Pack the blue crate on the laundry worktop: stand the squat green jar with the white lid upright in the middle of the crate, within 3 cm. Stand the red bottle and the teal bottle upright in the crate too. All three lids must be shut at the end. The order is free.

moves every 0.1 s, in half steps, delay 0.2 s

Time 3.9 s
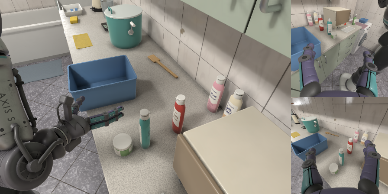C543 R472567319544521587590496456083t500450596i508549597m492549597e433519314 L355592401585525455454498411083t500550596i508451597m492451597e284545396

hold
R500504500 L500504500
R500514500e500516500 L500514500e500516500
R500530500e499532502 L500530500e498530499
R500542500e500542500 L500542500e500542500
R500550500e505546497 L500552500e502548504
R500552500e505546497 L500552500e502548504
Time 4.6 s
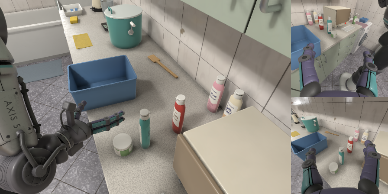C543 R472572319544521587590496456083t500450596i508549597m492549597e433522314 L355597401585525455454498411083t500550596i508451597m492451597e284549396

R500546500e501544498 L500544500e500544500
R498542499e500542500 L498542499e500542500
R498540499e500542500 L498540499e500540500
R500538500e499540502 L500538500e500540500
R500538500e499540502 L500538500e500540500
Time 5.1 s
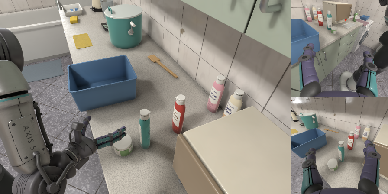C543 R471586319544521587590496456083t500450596i508549597m492549597e434536313 L355611401585525455454498411083t500550596i508451597m492451597e284563397

R500540500e500540500 L500540500e500540500
R500538500e500540500 L500538500e500540500
R500532500e496538502 L500534500e498536499
R500522500e492530503 L500522500e497528495
hold
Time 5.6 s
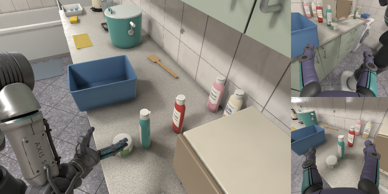C543 R472596319544521587590496456083t500450596i508549597m492549597e434545314 L355620401585525455454498411083t500550596i508451597m492451597e284572397

hold
hold
hold
hold
R504508517497510503500t500502500i500498500m500498500
R508516536495520506500t500506500i500494500m500494500
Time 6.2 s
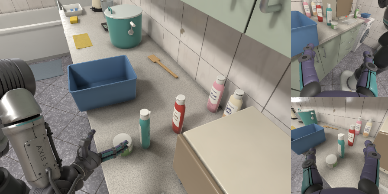C543 R472597319544521587590496456083t500450596i508549597m492549597e432548314 L355622401585525455454498411083t500550596i508451597m492451597e284575396

R513522553492528509500t500509500i500491500m500491500
R514526560490532512500t500511500i500490500m500490500
R513526561491532513500t500507501i500498501m500498501
R513526561491532513500t500516501i500488501m500488501
R515526563490534512500t500497499i500499499m500499499
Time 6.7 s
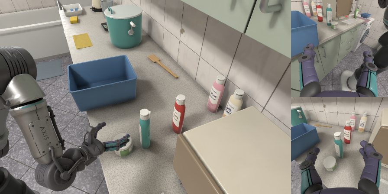C543 R475603330560530574578499438067t500460596i508539597m492539597e427547329 L355622401585525455454498411083t500550596i508451597m492451597e284575396

R515526563491534511500t500498499i500499499m500499499
R515526563491534511500t500496499i500501499m500501499e450524576
R514526560491532511500t500514500i500489500m500489500e449528572
R513522553492528509500t500500499i500500499m500500499e455526556
R510518540495522509500t500499499i500501499m500501499e466522539
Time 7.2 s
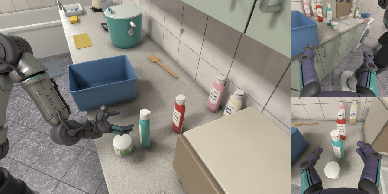C543 R478609345574542553558501419063t500462596i508536597m492536597e417550345 L355622401585525455454498411083t500550596i508451597m492451597e284575396

R506510524498514506500e480512520
Ri500502500m500502500e492504506
hold
hold
hold
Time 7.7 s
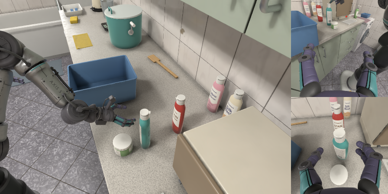C543 R481613354579549538544500410059t500464596i508535597m492535597e410555354 L355622401585525455454498411083t500550596i508451597m492451597e284575396

hold
R520510507
R539522515t500503500i500498500m500498500
R547528519498500499500t500505500i500497500m500497500
R543528521t500509500i500494500m500494500
R535522517t500502500i500497500m500497500
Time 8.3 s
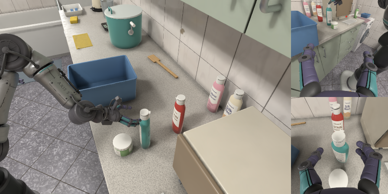C543 R487617357579548538544500410056t500466596i508534597m492534597e415558355 L356622401585525455454498411083t500550596i508451597m492451597e284575396

R528516513t500501500i500495500m500495500
R518510507t500500501
Rt500501500
Rt500499500i500499500m500499500
Rt500504500i500495500m500495500
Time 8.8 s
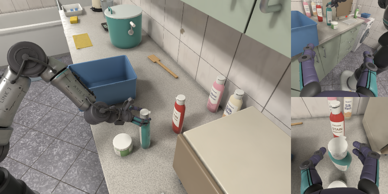C543 R493621360579548538544500410046t500470596i508528597m492528597e421563356 L355622401585525455454498411083t500550596i508451597m492451597e284575396

Rt500500499i500499500m500499500
Rt500504500i500496500m500496500
Rt500505500i500495500m500495500
hold
Rt500505500i500495500m500495500
Rt500505500i500495500m500495500
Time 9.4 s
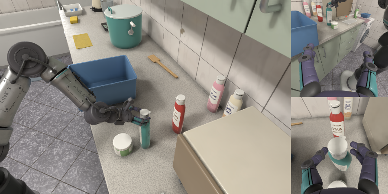C543 R493621360579548538544500410036t500475596i508522597m492522597e421563356 L355622401585525455454498411083t500550596i508451597m492451597e284575396

Rt500505500i500495500m500495500
Rt500500499i500495500m500495500
Rt500501500i500499500m500499500
Rt500507499i500497499m500497499
Rt500513497i500494498m500494498
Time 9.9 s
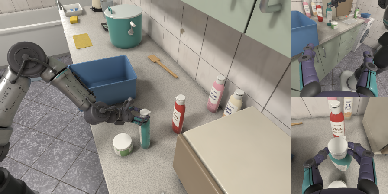C543 R493621360579548538544500410030t500477596i508518597m492518597e421563356 L355622401585525455454498411083t500550596i508451597m492451597e284575396

Rt500515495i500491497m500491497
Rt500514496m500490497
Ri500490497m500489497
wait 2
R499472504
R495446512500498500500e475462483
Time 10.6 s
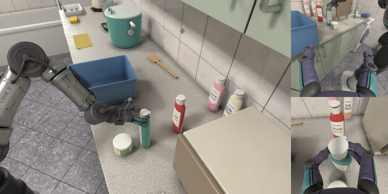C543 R493621360579548538544500410027t500480596i508518597m492518597e421563356 L355622401585525455454498411083t500550596i508451597m492451597e284575396

R488432524500494500500e466456479
R482430537500490500500e462456473
R477426551500482500500e464452462
R472424563502476501500e469452453
R467422569502474501500e479454445
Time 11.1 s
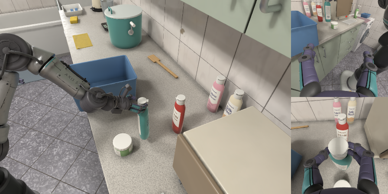C543 R491607366576549542549499413027t500480596i508518596m492518597e412552349 L355622401585525455454498411083t500550596i508451597m492451597e284575396

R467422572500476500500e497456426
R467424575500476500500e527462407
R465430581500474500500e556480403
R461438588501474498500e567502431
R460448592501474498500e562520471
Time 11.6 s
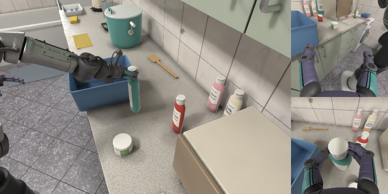C543 R483589383566549557565500424027t500480596i508518596m492518597e412542334 L355622401585525455454498411083t500550596i508451597m492451597e284575396

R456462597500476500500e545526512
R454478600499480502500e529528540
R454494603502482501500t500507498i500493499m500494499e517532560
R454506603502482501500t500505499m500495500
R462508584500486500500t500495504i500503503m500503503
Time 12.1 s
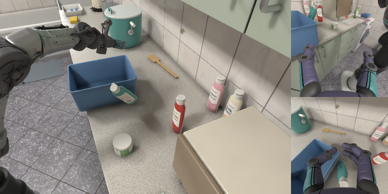C543 R471576411551549571581500441005t500492592i508509594m492508594e426548333 L355622401585525455454498411083t500550596i508451597m492451597e284575396

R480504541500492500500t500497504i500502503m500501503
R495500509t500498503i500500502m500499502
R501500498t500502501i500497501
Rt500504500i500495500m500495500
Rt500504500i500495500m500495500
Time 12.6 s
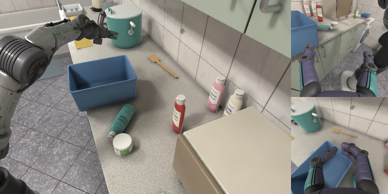C543 R465578425545549575586500449005t500491596i508508597m492507597e427553341 L355622401585525455454498411083t500550596i508451597m492451597e284575396

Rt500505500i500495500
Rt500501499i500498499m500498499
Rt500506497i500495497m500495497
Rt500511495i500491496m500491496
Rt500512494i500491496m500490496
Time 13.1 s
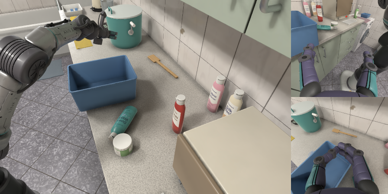C543 R465578425545549575586500449000t500496596i508503597m492502597e427553341 L355622401585525455454498411083t500550596i508451597m492451597e284575396

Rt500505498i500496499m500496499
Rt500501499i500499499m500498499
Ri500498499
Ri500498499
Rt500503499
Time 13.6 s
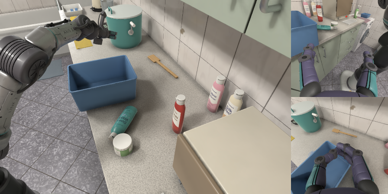C543 R465578425545549575586500449000t500498595i508501596m492501596e427553341 L355622401585525455454498411083t500550596i508451597m492451597e284575396

R497514485499506502500t500497502i500504502m500504502
R496534462498516506500t500476506i500525505m500525505
R493550441495526509500t500460503i500540502m500538503
R493562428492530512500t500459499i500543498m500543498
R494568421492534512500t500471495i500530496
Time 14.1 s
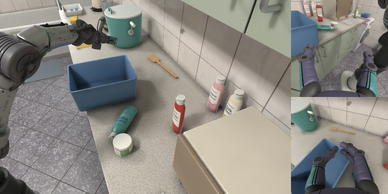C543 R464584418551552569580502440029t500479601i508519601m492519601e420548340 L355622401585525455454498411083t500550596i508451597m492451597e284575396

R495568420492534512500
R495566420495534512500
R497566421495534512500t500498499m500503499
R495568422492534512500
R495570422492534512500e474516525
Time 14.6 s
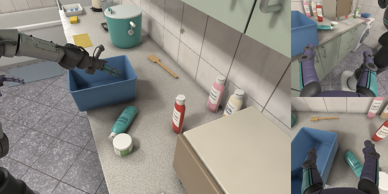C543 R463602397563561548557506418083t500450596i508549597m492548597e400547346 L355622401585525455454498411083t500550596i508451597m492451597e284575396

R494570421492534512500e486516522
R494570418492536512500
R494570421492536512500
R495568422494534513500
R495568422494534513500
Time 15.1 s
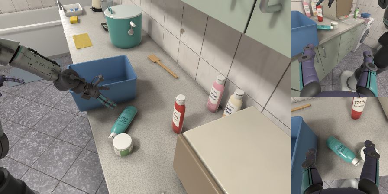C543 R462621375567571523528504404083t500450596i508549597m492549597e395552353 L355622401585525455454498411083t500550596i508451597m492451597e284575396

R495568422492534512500e527526523
R496560431494530510500
R497550442495524509500
R499532465498516506500
R499512486
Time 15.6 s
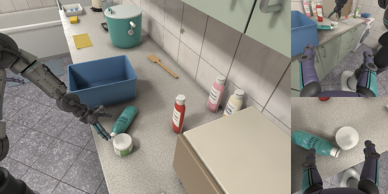C543 R461636358563578502503501400083t500450596i508549597m492549597e401557358 L355622401585525455454498411083t500550596i508451597m492451597e284575396

hold
hold
R518524500
R535548499t500501500m500499500
R544556498i500499500
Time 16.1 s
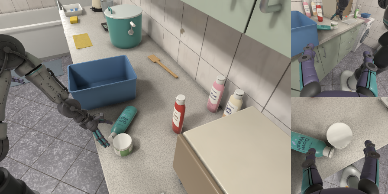C543 R461640355562579499498500400083t500450596i508549597m492549597e403559359 L355622401585525455454498411083t500550596i508451597m492451597e284575396

R542552497
R535544499
R527536499
R517520499
hold
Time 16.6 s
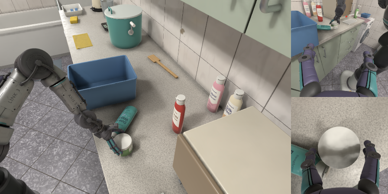C543 R471653354562579499498500400083t500451596i508548597m492548597e417571363 L355622401585525455454498411083t500550596i508451597m492451597e284575396

hold
Rt500502500i500499500m500498500
Rt500505500i500496500m500495500
Rt500505500m500495500
Rt500505500i500496500m500495500
Rt500504500i500496499m500495500
Rt500503500m500495500
Rt500503500i500496500m500495500
Rt500503500i500495500m500495500
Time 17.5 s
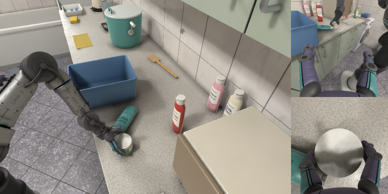C543 R473655354562579499498500400071t500458596i508541597m492540597e419573363 L355622401585525455454498411083t500550596i508451597m492451597e284575396

Rt500498500i500495500m500500501
R498500499i500495500m500501500
Rt500500501i500499500m500499500
Rt500512501i500495500m500492500
Rt500522501i500489501m500485501
Rt500527499i500483500m500481500
Rt500524499i500481500m500480500
Ri500480499m500478499
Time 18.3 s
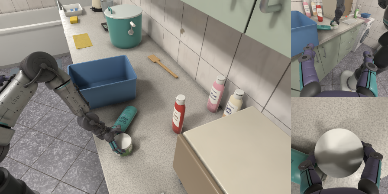C543 R472655354562579499498500400066t500461596i508537597m492538597e419573363 L355622401585525455454498411083t500550596i508451597m492451597e284575396

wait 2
R507486492
R512470486
R509450489
R501432496
R497412500499494502500
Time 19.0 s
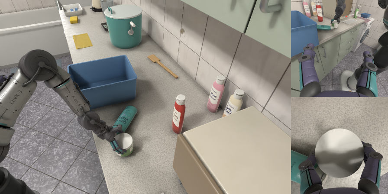C543 R474649352562579499498500400065t500461596i508537597m492538597e420568360 L356622401585525455454498411083t500550596i508451597m492451597e284575396

R495398506499486502500
R491392513500484500500
R485394527500486500500
R477412549500486500500
R470434569500484500500
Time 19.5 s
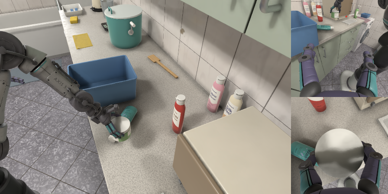C543 R472624355561579505508500400065t500461596i508537597m492538597e409549347 L355622401585525455454498411083t500550596i508451597m492451597e284575396

R466458576500476500500
R468476578500466500500
R467488582500462500500
R463496589500464500500
R459500597501466498500
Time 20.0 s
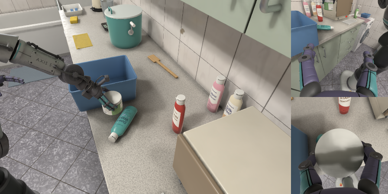C543 R464613375558579519532499405065t500461596i508537597m492538597e401546344 L355622401585525455454498411083t500550596i508451597m492451597e284575396

R457500600500468500500
R457500603500468500500e507518522
R457500603500468500500
R458500601502468501500
R458500601502468501500
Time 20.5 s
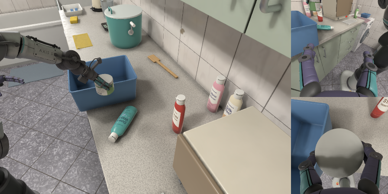C543 R452613403550579536559499419065t500461596i508537597m492538597e401550351 L355622401585525455454498411083t500550596i508451597m492451597e284575396

R458500601500468500500
R459500600500470500500
R464500588500474500500
R471500570503478500500
R483498538
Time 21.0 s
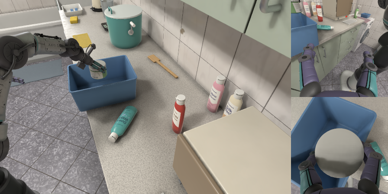C543 R441614429538579547579499438065t500461596i508537597m492538597e405561360 L355622401585525455454498411083t500550596i508451597m492451597e284575396

R494496513500496500500
hold
hold
R503528505
R505560512
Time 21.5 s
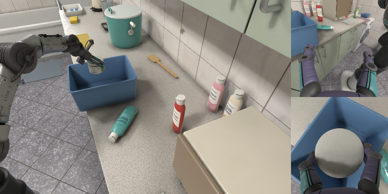C543 R439614434535579550582499443065t500461596i508537597m492538597e406564362 L355622401585525455454498411083t500550596i508451597m492451597e284575396

R507582519
R507592522
R506600518
R505600512
R503586505
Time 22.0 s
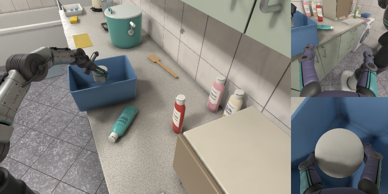C543 R441633439535579550582499443065t500461596i508537597m492538597e408576368 L355622401585525455454498411083t500550596i508451597m492451597e284575396

R500570500
R498552499
R498536499
R501518498
hold
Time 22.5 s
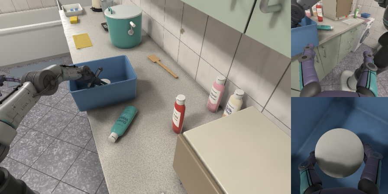C543 R441653440535579550582499443065t500461596i508537597m492538597e409593371 L355622401585525455454498411083t500550596i508451597m492451597e284575396

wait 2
Rt500517500i500485500m500483500
Rt500506501i500495501m500494501
Rt500499500i500501500m500501500
hold
Ri500501500m500501500
Rt500499500
R500500500t500498500i500503500m500503500
Rt500494500i500507500m500506500
Rt500492500i500509500m500508500
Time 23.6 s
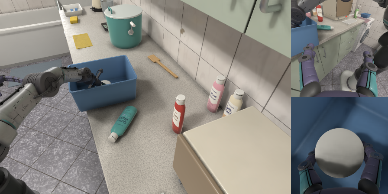C543 R441654440535579550582499443070t500458596i508539597m492540597e409596371 L355622401585525455454498411083t500550596i508451597m492451597e284575396

Rt500494500
hold
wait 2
Rm500499500
hold
hold
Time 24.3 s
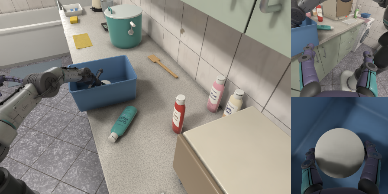C543 R441654440535579550582499443083t500450596i508548597m492548597e409596371 L355622401585525455454498411083t500550596i508451597m492451597e284575396

R494472492i500501500m500501500
R489444485t500502500i500498500m500498500
R489428482t500505500i500494500m500495500
R493422484501498498500t500508500i500491500
R497410485504498498500t500504500i500495500m500495500
R502400486504498498500t500503500i500496500m500495500
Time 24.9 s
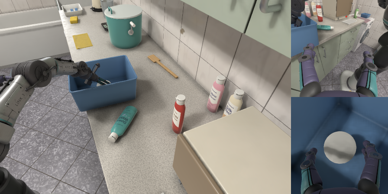C543 R439640437535579551582499443077t500455596i508543597m492544597e406580369 L355622401585525455454498411083t500550596i508451597m492451597e284575396

R504394480504498498500t500502500i500497500e504422461
R507396467505498497500t500503500m500497500
R513410445507496495500t500503500
R518430423510494495500t500504501i500496501m500495501
R521454405514492493500t500499500i500499500m500499500
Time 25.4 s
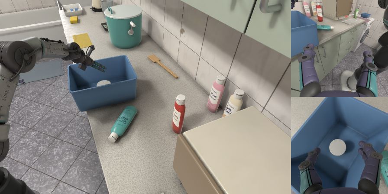C543 R441614429536575555584500445067t500460596i508538597m492539597e406559358 L355622401585525455454498411083t500550596i508451597m492451597e284575396

R523476393519490490500t500501500i500498500m500498500
R524492389518492489500t500509500i500493500m500493500
R525500387515492492500t500500499i500502500m500501500
R525502387514492493500
R524504389515492492500e532480422
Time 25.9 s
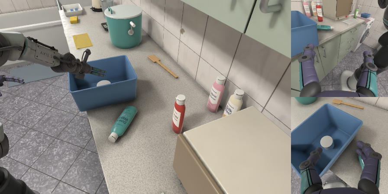C543 R447607402537563569588500452057t500466597i508534597m492534597e409543337 L355622401585525455454498411083t500550596i508451597m492451597e284575396

R524514392516490490500t500498500e541492427
R522526395518490492500t500502500i500500499m500499499e548504441
R521546402514494493500t500506500i500497499m500496499e548516478
R520562415507496495500i500496500m500496500e550528519
R517580431i500495500m500495500e565548548
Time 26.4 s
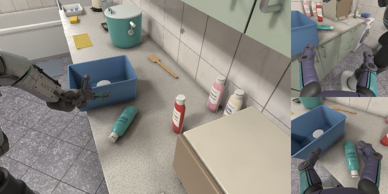C543 R453613373536549580591500459062t500463596i508537597m492536597e421542321 L355622401585525455454498411083t500550596i508451597m492451597e284575396

R513592445i500494500e584570543
R509600455503500500500t500501500m500497500e597590522
R508602462t500502500e596600496
R508590470t500500501i500498500m500498500e576594479
R504570477t500508500i500493500m500492500
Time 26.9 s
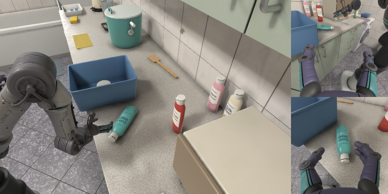C543 R457637359535547581592500460052t500467596i508530597m492531597e443562328 L355622401585525455454498411083t500550596i508451597m492451597e284575396

R500540487t500501500i500500501m500499500
R501514496i500501500m500501500
hold
Rt500499500
R502502504t500501500m500501500
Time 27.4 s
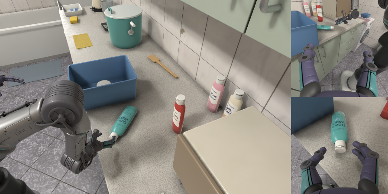C543 R457647356535547581592500460049t500469596i508529597m492529597e450572325 L355622401585525455454498411083t500550596i508451597m492451597e284575396

R509520521m500499500
R516536537i500499500
R517540536t500503500i500497500m500497500
R512536526t500508499i500493500m500493500
R505534515t500501500i500499500m500499500
R504530511m500501500
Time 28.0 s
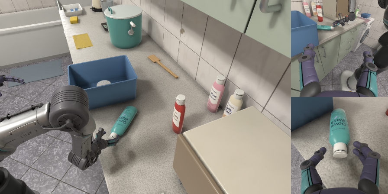C543 R460654362535547581592500460046t500471596i508528597m492528597e452580326 L355622401585525455454498411083t500550596i508451597m492451597e284575396

R503520505
Rt500498500
hold
Rt500502500i500498500m500498500
Rt500505500i500495500m500495500
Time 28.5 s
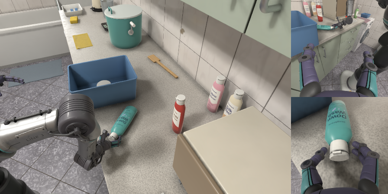C543 R461660365535547581592500460045t500471596i508528597m492528597e453584327 L355622401585525455454498411083t500550596i508451597m492451597e284575396

hold
Rt500505500i500495500m500495500
Rt500505500i500495500m500495500
Rt500505500i500495500m500495500
Rt500505500i500495500m500495500
Rt500505500i500495500m500495500
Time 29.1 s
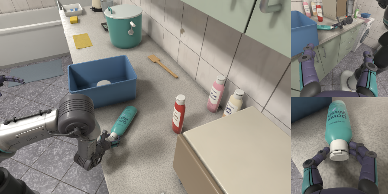C543 R461659365535547581592500460032t500478596i508521597m492521597e453584327 L355622401585525455454498411083t500550596i508451597m492451597e284575396

Rt500501500i500499500m500499500
Rt500507498i500496499m500496499
Rt500512496i500492498m500492498
Rt500515495i500489497m500489497
Ri500489497
Rt500514495i500488496m500488496
hold
Ri500488497m500488497
Rm500489497
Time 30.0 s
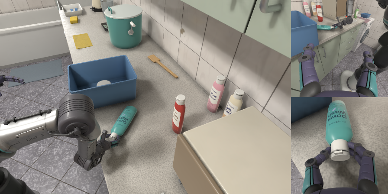C543 R461660365535547581592500460026t500481596i508519596m492518597e453584327 L355622401585525455454498411083t500550596i508451597m492451597e284575396

R500496500
R500476503
R502454507
R505442512
R507442516
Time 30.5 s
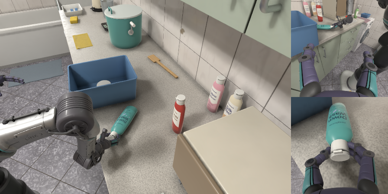C543 R461655365535547581592500460026t500481596i508519597m492518597e452579327 L356622401585525455454498411083t500550596i508451597m492451597e284575396

R509444521
R509446523
R511448528
R514450530
R514452533501498498500
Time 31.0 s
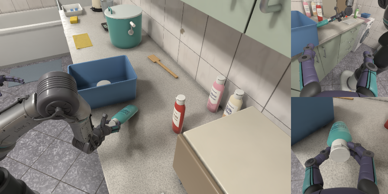C543 R464640371535547581592500460026t500481596i508518597m492518596e445565327 L355622401585525455454498411083t500550596i508451597m492451597e284575396

R516454537
R517458538
R517462541e478482513
R518466544e483486517
R521470547e488494514
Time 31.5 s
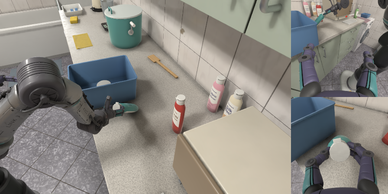C543 R468629381535547581592500461026t500481596i508518597m492518596e439558328 L355622401585525455454498411083t500550596i508451597m492451597e284575396

R522472548e495500512
R521476549
R521480549
R522484551
R524488552
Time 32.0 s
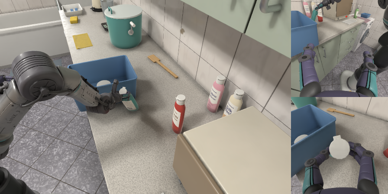C543 R473623393535547581592500461026t500481596i508518597m492518596e438557332 L355622401585525455454498411083t500550596i508451597m492451597e284575396

R523492554
R522498551
R521502547
R512502529
hold
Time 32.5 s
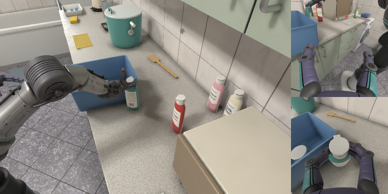C543 R480621408535547581592500461026t500481596i508519597m492518596e441565338 L355622401585525455454498411083t500550596i508451597m492451597e284575396

hold
hold
R503486497t500517494i500486495m500488497
R501470496t500518494
R501460496
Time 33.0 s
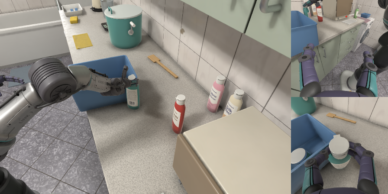C543 R480620409535547581592500461026t500481596i508519597m492518596e441565338 L355622401585525455454498411083t500550596i508451597m492451597e284575396

R500462494i500486495
R500474494
hold
R500496500
hold
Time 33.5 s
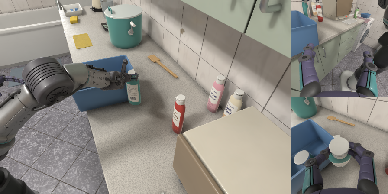C543 R481613408535547581592500461026t500481596i508519597m492518596e441562333 L355622401585525455454498411083t500550596i508451597m492451597e284575396

R500494497
R503476487
R505454478
R505438475
R503428479
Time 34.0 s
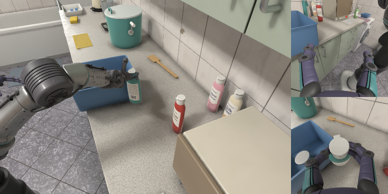C543 R481608406535547581592500461026t500481596i508519597m492518596e442561329 L355622401585525455454498411083t500550596i508451597m492451597e284575396

R499420486
R495414493
R493412499e500496479
R489414509e497494495
R479426527e486486520
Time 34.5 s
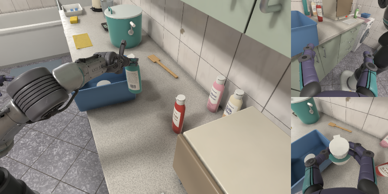C543 R481588403535547581592500461026t500481596i508519597m492518596e443559318 L355622401585525455454498411083t500550596i508451597m492451597e284575396

R468442546e478482541
R459466563e475486557
R456484570e471492565
R456498573e470498569
R455506574e469506570
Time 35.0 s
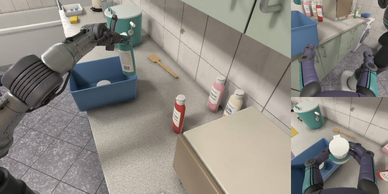C543 R473575416535547581592500461026t500481596i508519597m492518596e437556329 L355622401585525455454498411083t500550596i508451597m492451597e284575396

R456510573e469512570
R457510571e469520570
R460508565e471526565
R466508555e474530554
R481504531e485520532
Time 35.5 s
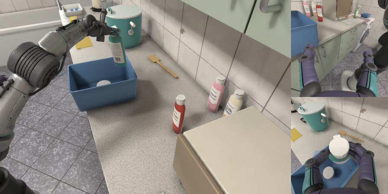C543 R461578435535547581592500461026t500481596i508519597m492518596e429560347 L355622401585525455454498411083t500550596i508451597m492451597e284575396

hold
hold
hold
hold
hold
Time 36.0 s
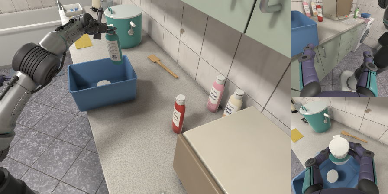C543 R459579439535547581592500461026t500481596i508519597m492518596e427563351 L355622401585525455454498411083t500550596i508451597m492451597e284575396

hold
R500496497
hold
hold
Ri500485494
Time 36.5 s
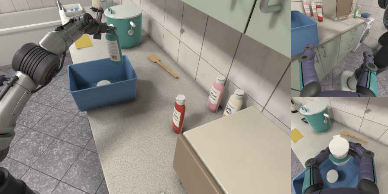C543 R459578439535547581592500461026t500481596i508519597m492518596e427563351 L355622401585525455454498411083t500550596i508451597m492451597e284575396

hold
R498512499
R500538497
R500560497
R500574497
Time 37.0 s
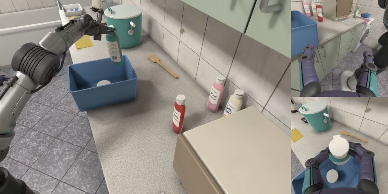C543 R459582439535547581592500461026t500481596i508518597m492518596e427562351 L355622401585525455454498411083t500550596i508451597m492451597e284575396

R500580497
R500582497
R500580497
R500580497
R500572497
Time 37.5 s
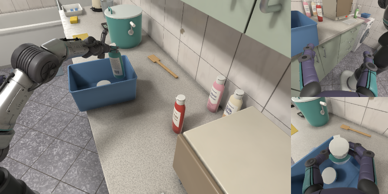C543 R459601439535547581592500461026t500481596i508518597m492518596e425564354 L355622401585525455454498411083t500550596i508451597m492451597e284575396

R500558497
R500544497e479524524
R498532499
R498520499
R498508499
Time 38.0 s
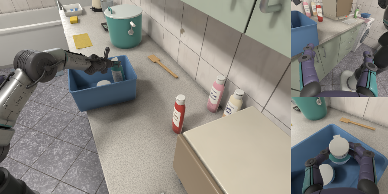C543 R459619438535547581592500461026t500481596i508518597m492518596e418571362 L355622401585525455454498411083t500550596i508451597m492451597e284575396

R500502503
R504500511
R506500518
R507502522
R506502524
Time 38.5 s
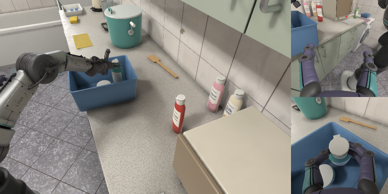C543 R460620440535547581592500461026t500481596i508519597m492518596e420574363 L355622401585525455454498411083t500550596i508451597m492451597e284575396

R507502522
R508500515
hold
hold
hold
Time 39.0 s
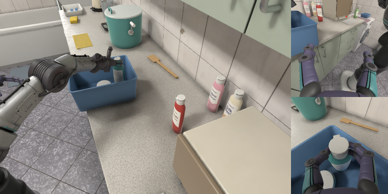C543 R461620445535547581592500461026t500481596i508519597m492519596e425580362 L355622401585525455454498411083t500550596i508451597m492451597e284575396

Rt500509498i500492498m500494500
Rt500501500i500500501m500499500
Rt500499500i500501500m500501500
hold
R500500500t500500499i500501500m500501500
Rt500499500i500501500m500501500
Rt500495500i500505500m500505500
Rt500491499i500508499m500509500
Rt500488499i500510499m500511500
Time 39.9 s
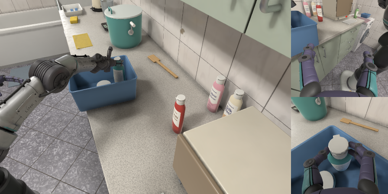C543 R461620445535547581592500461033t500477596i508521597m492521596e425580363 L355622401585525455454498411083t500550596i508451597m492451597e284575396

Rt500493500m500507501
Rm500504500
Ri500502500
Rt500501500
hold
hold
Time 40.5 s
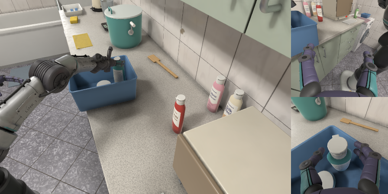C543 R461620445535547581592500461052t500468596i508531596m492531596e425580363 L355622401585525455454498411083t500550596i508451597m492451597e284575396

R493482486t500497500i500503500m500503500
R491464471t500493500i500507500m500507500
R498456453
R508462444500502500500t500500499i500500501m500501500
R524476444499510502500t500501500i500499500m500499500
R536488446496520502500
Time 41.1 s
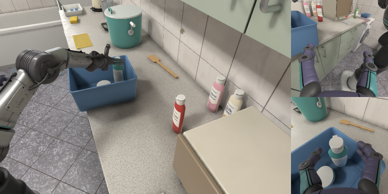C543 R461612436535546581592500460063t500463596i508537597m492537597e421567359 L355622401585525455454498411083t500550596i508451597m492451597e284575396

R551496438496524502500
R563500427497524503500
R569502420497526503500e510484482
R570500418497526503500e513486482
R569498420497526503500e518488479
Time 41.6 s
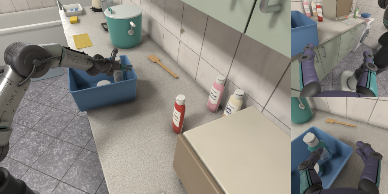C543 R475611418550550571582501442060t500464596i508535597m492535597e421561354 L355622401585525455454498411083t500550596i508451597m492451597e284575396

R570502418497526503500
R570502418496524502500
R571500421496524502500
R571500421497526503500
R569500420497526503500
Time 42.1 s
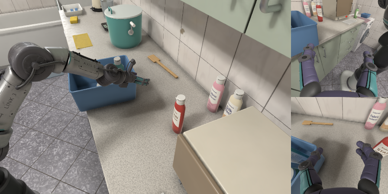C543 R494611397563553557566501425060t500464596i508535597m492535597e428559347 L355622401585525455454498411083t500550596i508451597m492451597e284575396

R569500420496526502500
R568500421496524502500
R559500432497522503500
R547500445499518502500
R527500468
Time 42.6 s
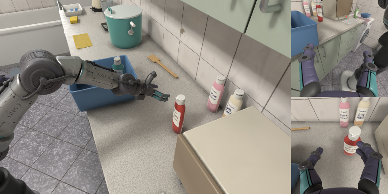C543 R512612376573556540548500412060t500464596i508535597m492535597e438560337 L355622401585525455454498411083t500550596i508451597m492451597e284575396

hold
R500498500500500500500
hold
hold
hold
hold
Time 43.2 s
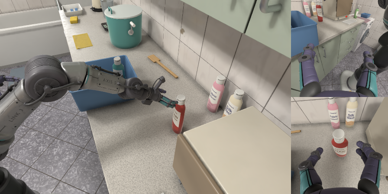C543 R516612372574556536544500410060t500464596i508535597m492535597e440561335 L355622401585525455454498411083t500550596i508451597m492451597e284575396

R499500502
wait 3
R518514510
R537528518t500501500i500498500m500498500
R544534519i500499500
R540530518t500506500i500495500m500495500
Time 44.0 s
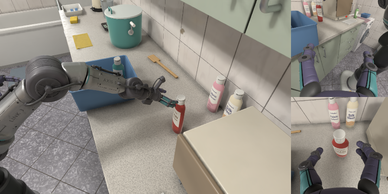C543 R518614374574556537544500410060t500464596i508535597m492535597e443567335 L355622401585525455454498411083t500550596i508451597m492451597e284575396

R534524516t500501500i500498500m500498500
R528518511t500503500i500495500m500496500
R517510504t500502500i500495500m500495500
Rt500503500
Rt500503500m500497500
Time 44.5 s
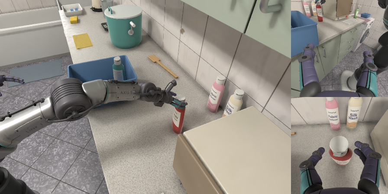C543 R527621378574556536544500410052t500467596i508531597m492531597e450581335 L355622401585525455454498411083t500550596i508451597m492451597e284575396

Rt500503500i500497500m500497500
Rt500503500i500495500m500495500
R500500500t500503500i500495500m500495500
Rt500504500i500495500m500495500
Rt500505500i500495500m500495500
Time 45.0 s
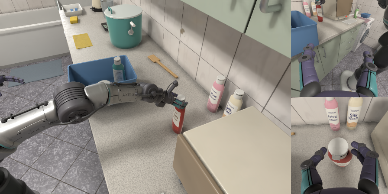C543 R528621378574556536544500410041t500472596i508524597m492524597e450581335 L355622401585525455454498411083t500550596i508451597m492451597e284575396

Rt500505500i500495500m500495500
Rt500505500i500495500m500495500
Rt500505500i500495500m500495500
Rt500505500i500495500m500495500
Rt500503499i500498499m500498499
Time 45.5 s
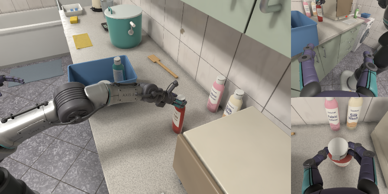C543 R528621378574556536544500410029t500478597i508518597m492518597e450581335 L355622401585525455454498411083t500550596i508451597m492451597e284575396

Rt500508497i500494498m500494498
Rt500514496i500490497m500490497
Rt500515496i500489497m500489497
Rt500514496i500489497m500488497
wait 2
R494474500i500489497
R488450505e492466488
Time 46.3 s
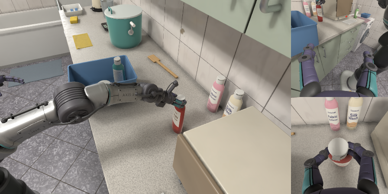C543 R528621378574556536544500410027t500480596i508517597m492518597e450581335 L355622401585525455454498411083t500550596i508451597m492451597e284575396

R471440512501496498500e485448487
R456444515501490498500e477436490
R442446519500482500500
R434448522500476500500
R424446527500472500500
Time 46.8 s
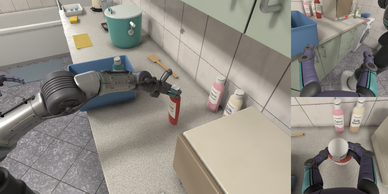C543 R519608381572556542551500414027t500480596i508517597m492518597e445567332 L355622401585525455454498411083t500550596i508451597m492451597e284575396

R416442531500472500500
R413440531502474501500
R413442531502474501500
R413444534500474500500
R412448535500474500500e480474475
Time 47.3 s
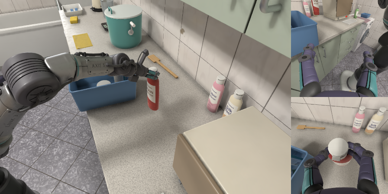C543 R499594388560556557568500427027t500480596i508517597m492518597e438555326 L355622401585525455454498411083t500550596i508451597m492451597e284575396

R409454538500474500500e483482480
R410460541500474500500
R408466545500476500500
R409472548500478500500
R407480550500480500500
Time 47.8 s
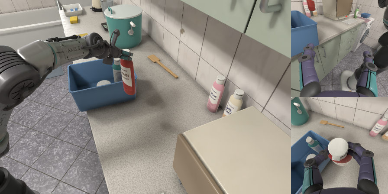C543 R475583399545556569584500445027t500480596i508517597m492518597e432549320 L356622401585525455454498411083t500550596i508451597m492451597e284575396

R408486552502482501500
R408494555502482501500
R408498555500482500500
R408500555500482500500e472498539
R409500557500482500500e473502540
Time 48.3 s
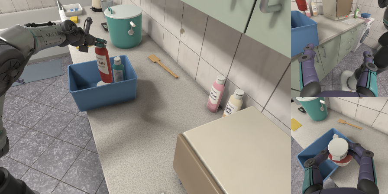C543 R451579413532556576592500461027t500480596i508517597m492518597e423544327 L355622401585525455454498411083t500550596i508451597m492451597e284575396

R411500555502482501500e471506543
R412500554502484501500e471508543
R423500547500486500500
R439500537500488500500
R466500521
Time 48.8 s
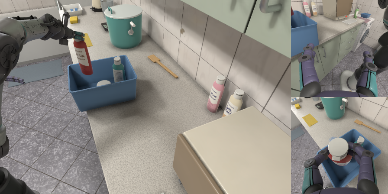C543 R425580429519556581597500477027t500480596i508517597m492518597e413546340 L355622401585525455454498411083t500550596i508451597m492451597e284575396

R489498507
hold
hold
R500498497
hold
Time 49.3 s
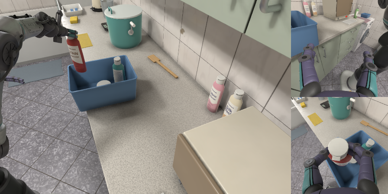C543 R420580432517556581598501480027t500480596i508517597m492518597e412547343 L355622401585525455454498411083t500550596i508451597m492451597e284575396

R500514497
R501542496
R502570494
R502590494
R501600496
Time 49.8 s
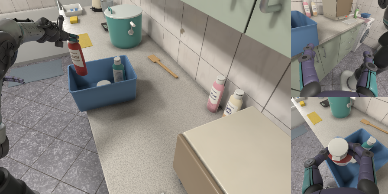C543 R421588432517556581598500480027t500480596i508517597m492518597e408547344 L355622401585525455454498411083t500550596i508451597m492451597e284575396

R500602497
R500592497
R498576499
R498558499e487532531
R500542497e500522521
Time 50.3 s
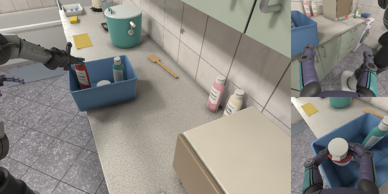C543 R421613431517556581598500479027t500480596i508517597m492518597e396555356 L355622401585525455454498411083t500550596i508451597m492451597e284575396

R501526498e504514511
Re503506505
hold
hold
hold
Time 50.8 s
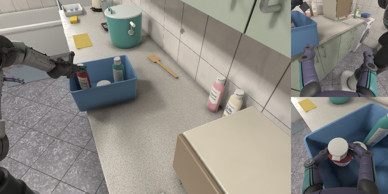C543 R421620431517556581598500479027t500480596i508517597m492518597e396558359 L355622401585525455454498411083t500550596i508451597m492451597e284575396

Rt500507498i500494498m500494498
Rt500500501i500499500m500499500
R500500500t500499500i500501500m500501500
hold
Rt500500499i500501500m500502500
Ri500502500
Rt500496500i500505500m500505500
Rt500491500i500510500m500509500
Rt500490500i500511500m500511500
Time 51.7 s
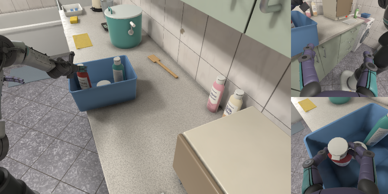C543 R421620431517556581598501479033t500476596i508520597m492521597e396558359 L355622401585525455454498411083t500550596i508451597m492451597e284575396

Rt500493500
Rt500498500
hold
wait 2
R497480485t500497500i500503500m500503500
R494460471t500499500i500502500m500501500e506462466
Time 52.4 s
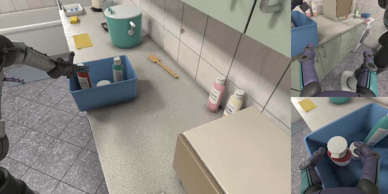C543 R421620431517556581598501479052t500468596i508531597m492531597e396558359 L355622401585525455454498411083t500550596i508451597m492451597e284575396

R492446464t500496500i500505500m500504500
R493436462t500493500i500507500m500507500
R491422461t500490500i500510500m500510500
R491414461501498498500t500489500i500511500m500511500
R493418465t500489500i500511500m500511500
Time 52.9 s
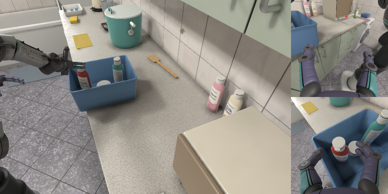C543 R419609424517556581598501479060t500464596i508535597m492535597e397549350 L355622401585525455454498411083t500550596i508451597m492451597e284575396

R495434472
R497462485
hold
R500498500
hold
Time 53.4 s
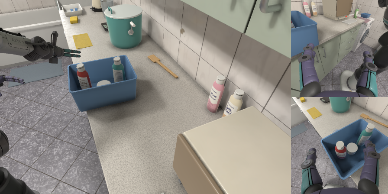C543 R418591416517555582598500480083t500450596i508549597m492549597e400540334 L355622401585525455454498411083t500550596i508451597m492451597e284575396

hold
hold
hold
hold
hold
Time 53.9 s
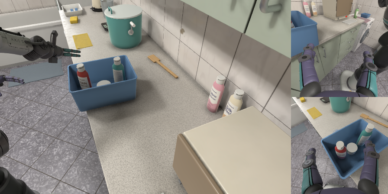C543 R418591417517555582598500480083t500450596i508549597m492549597e400540334 L355622401585525455454498411083t500550596i508451597m492451597e284575396

hold
hold
hold
hold
hold
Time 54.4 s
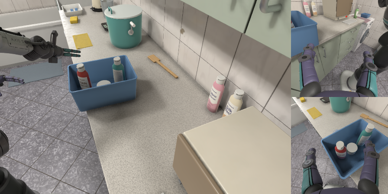C543 R418591417517555582598500480083t500450596i508549597m492549597e400540334 L355622401585525455454498411083t500550596i508451597m492451597e284575396

done
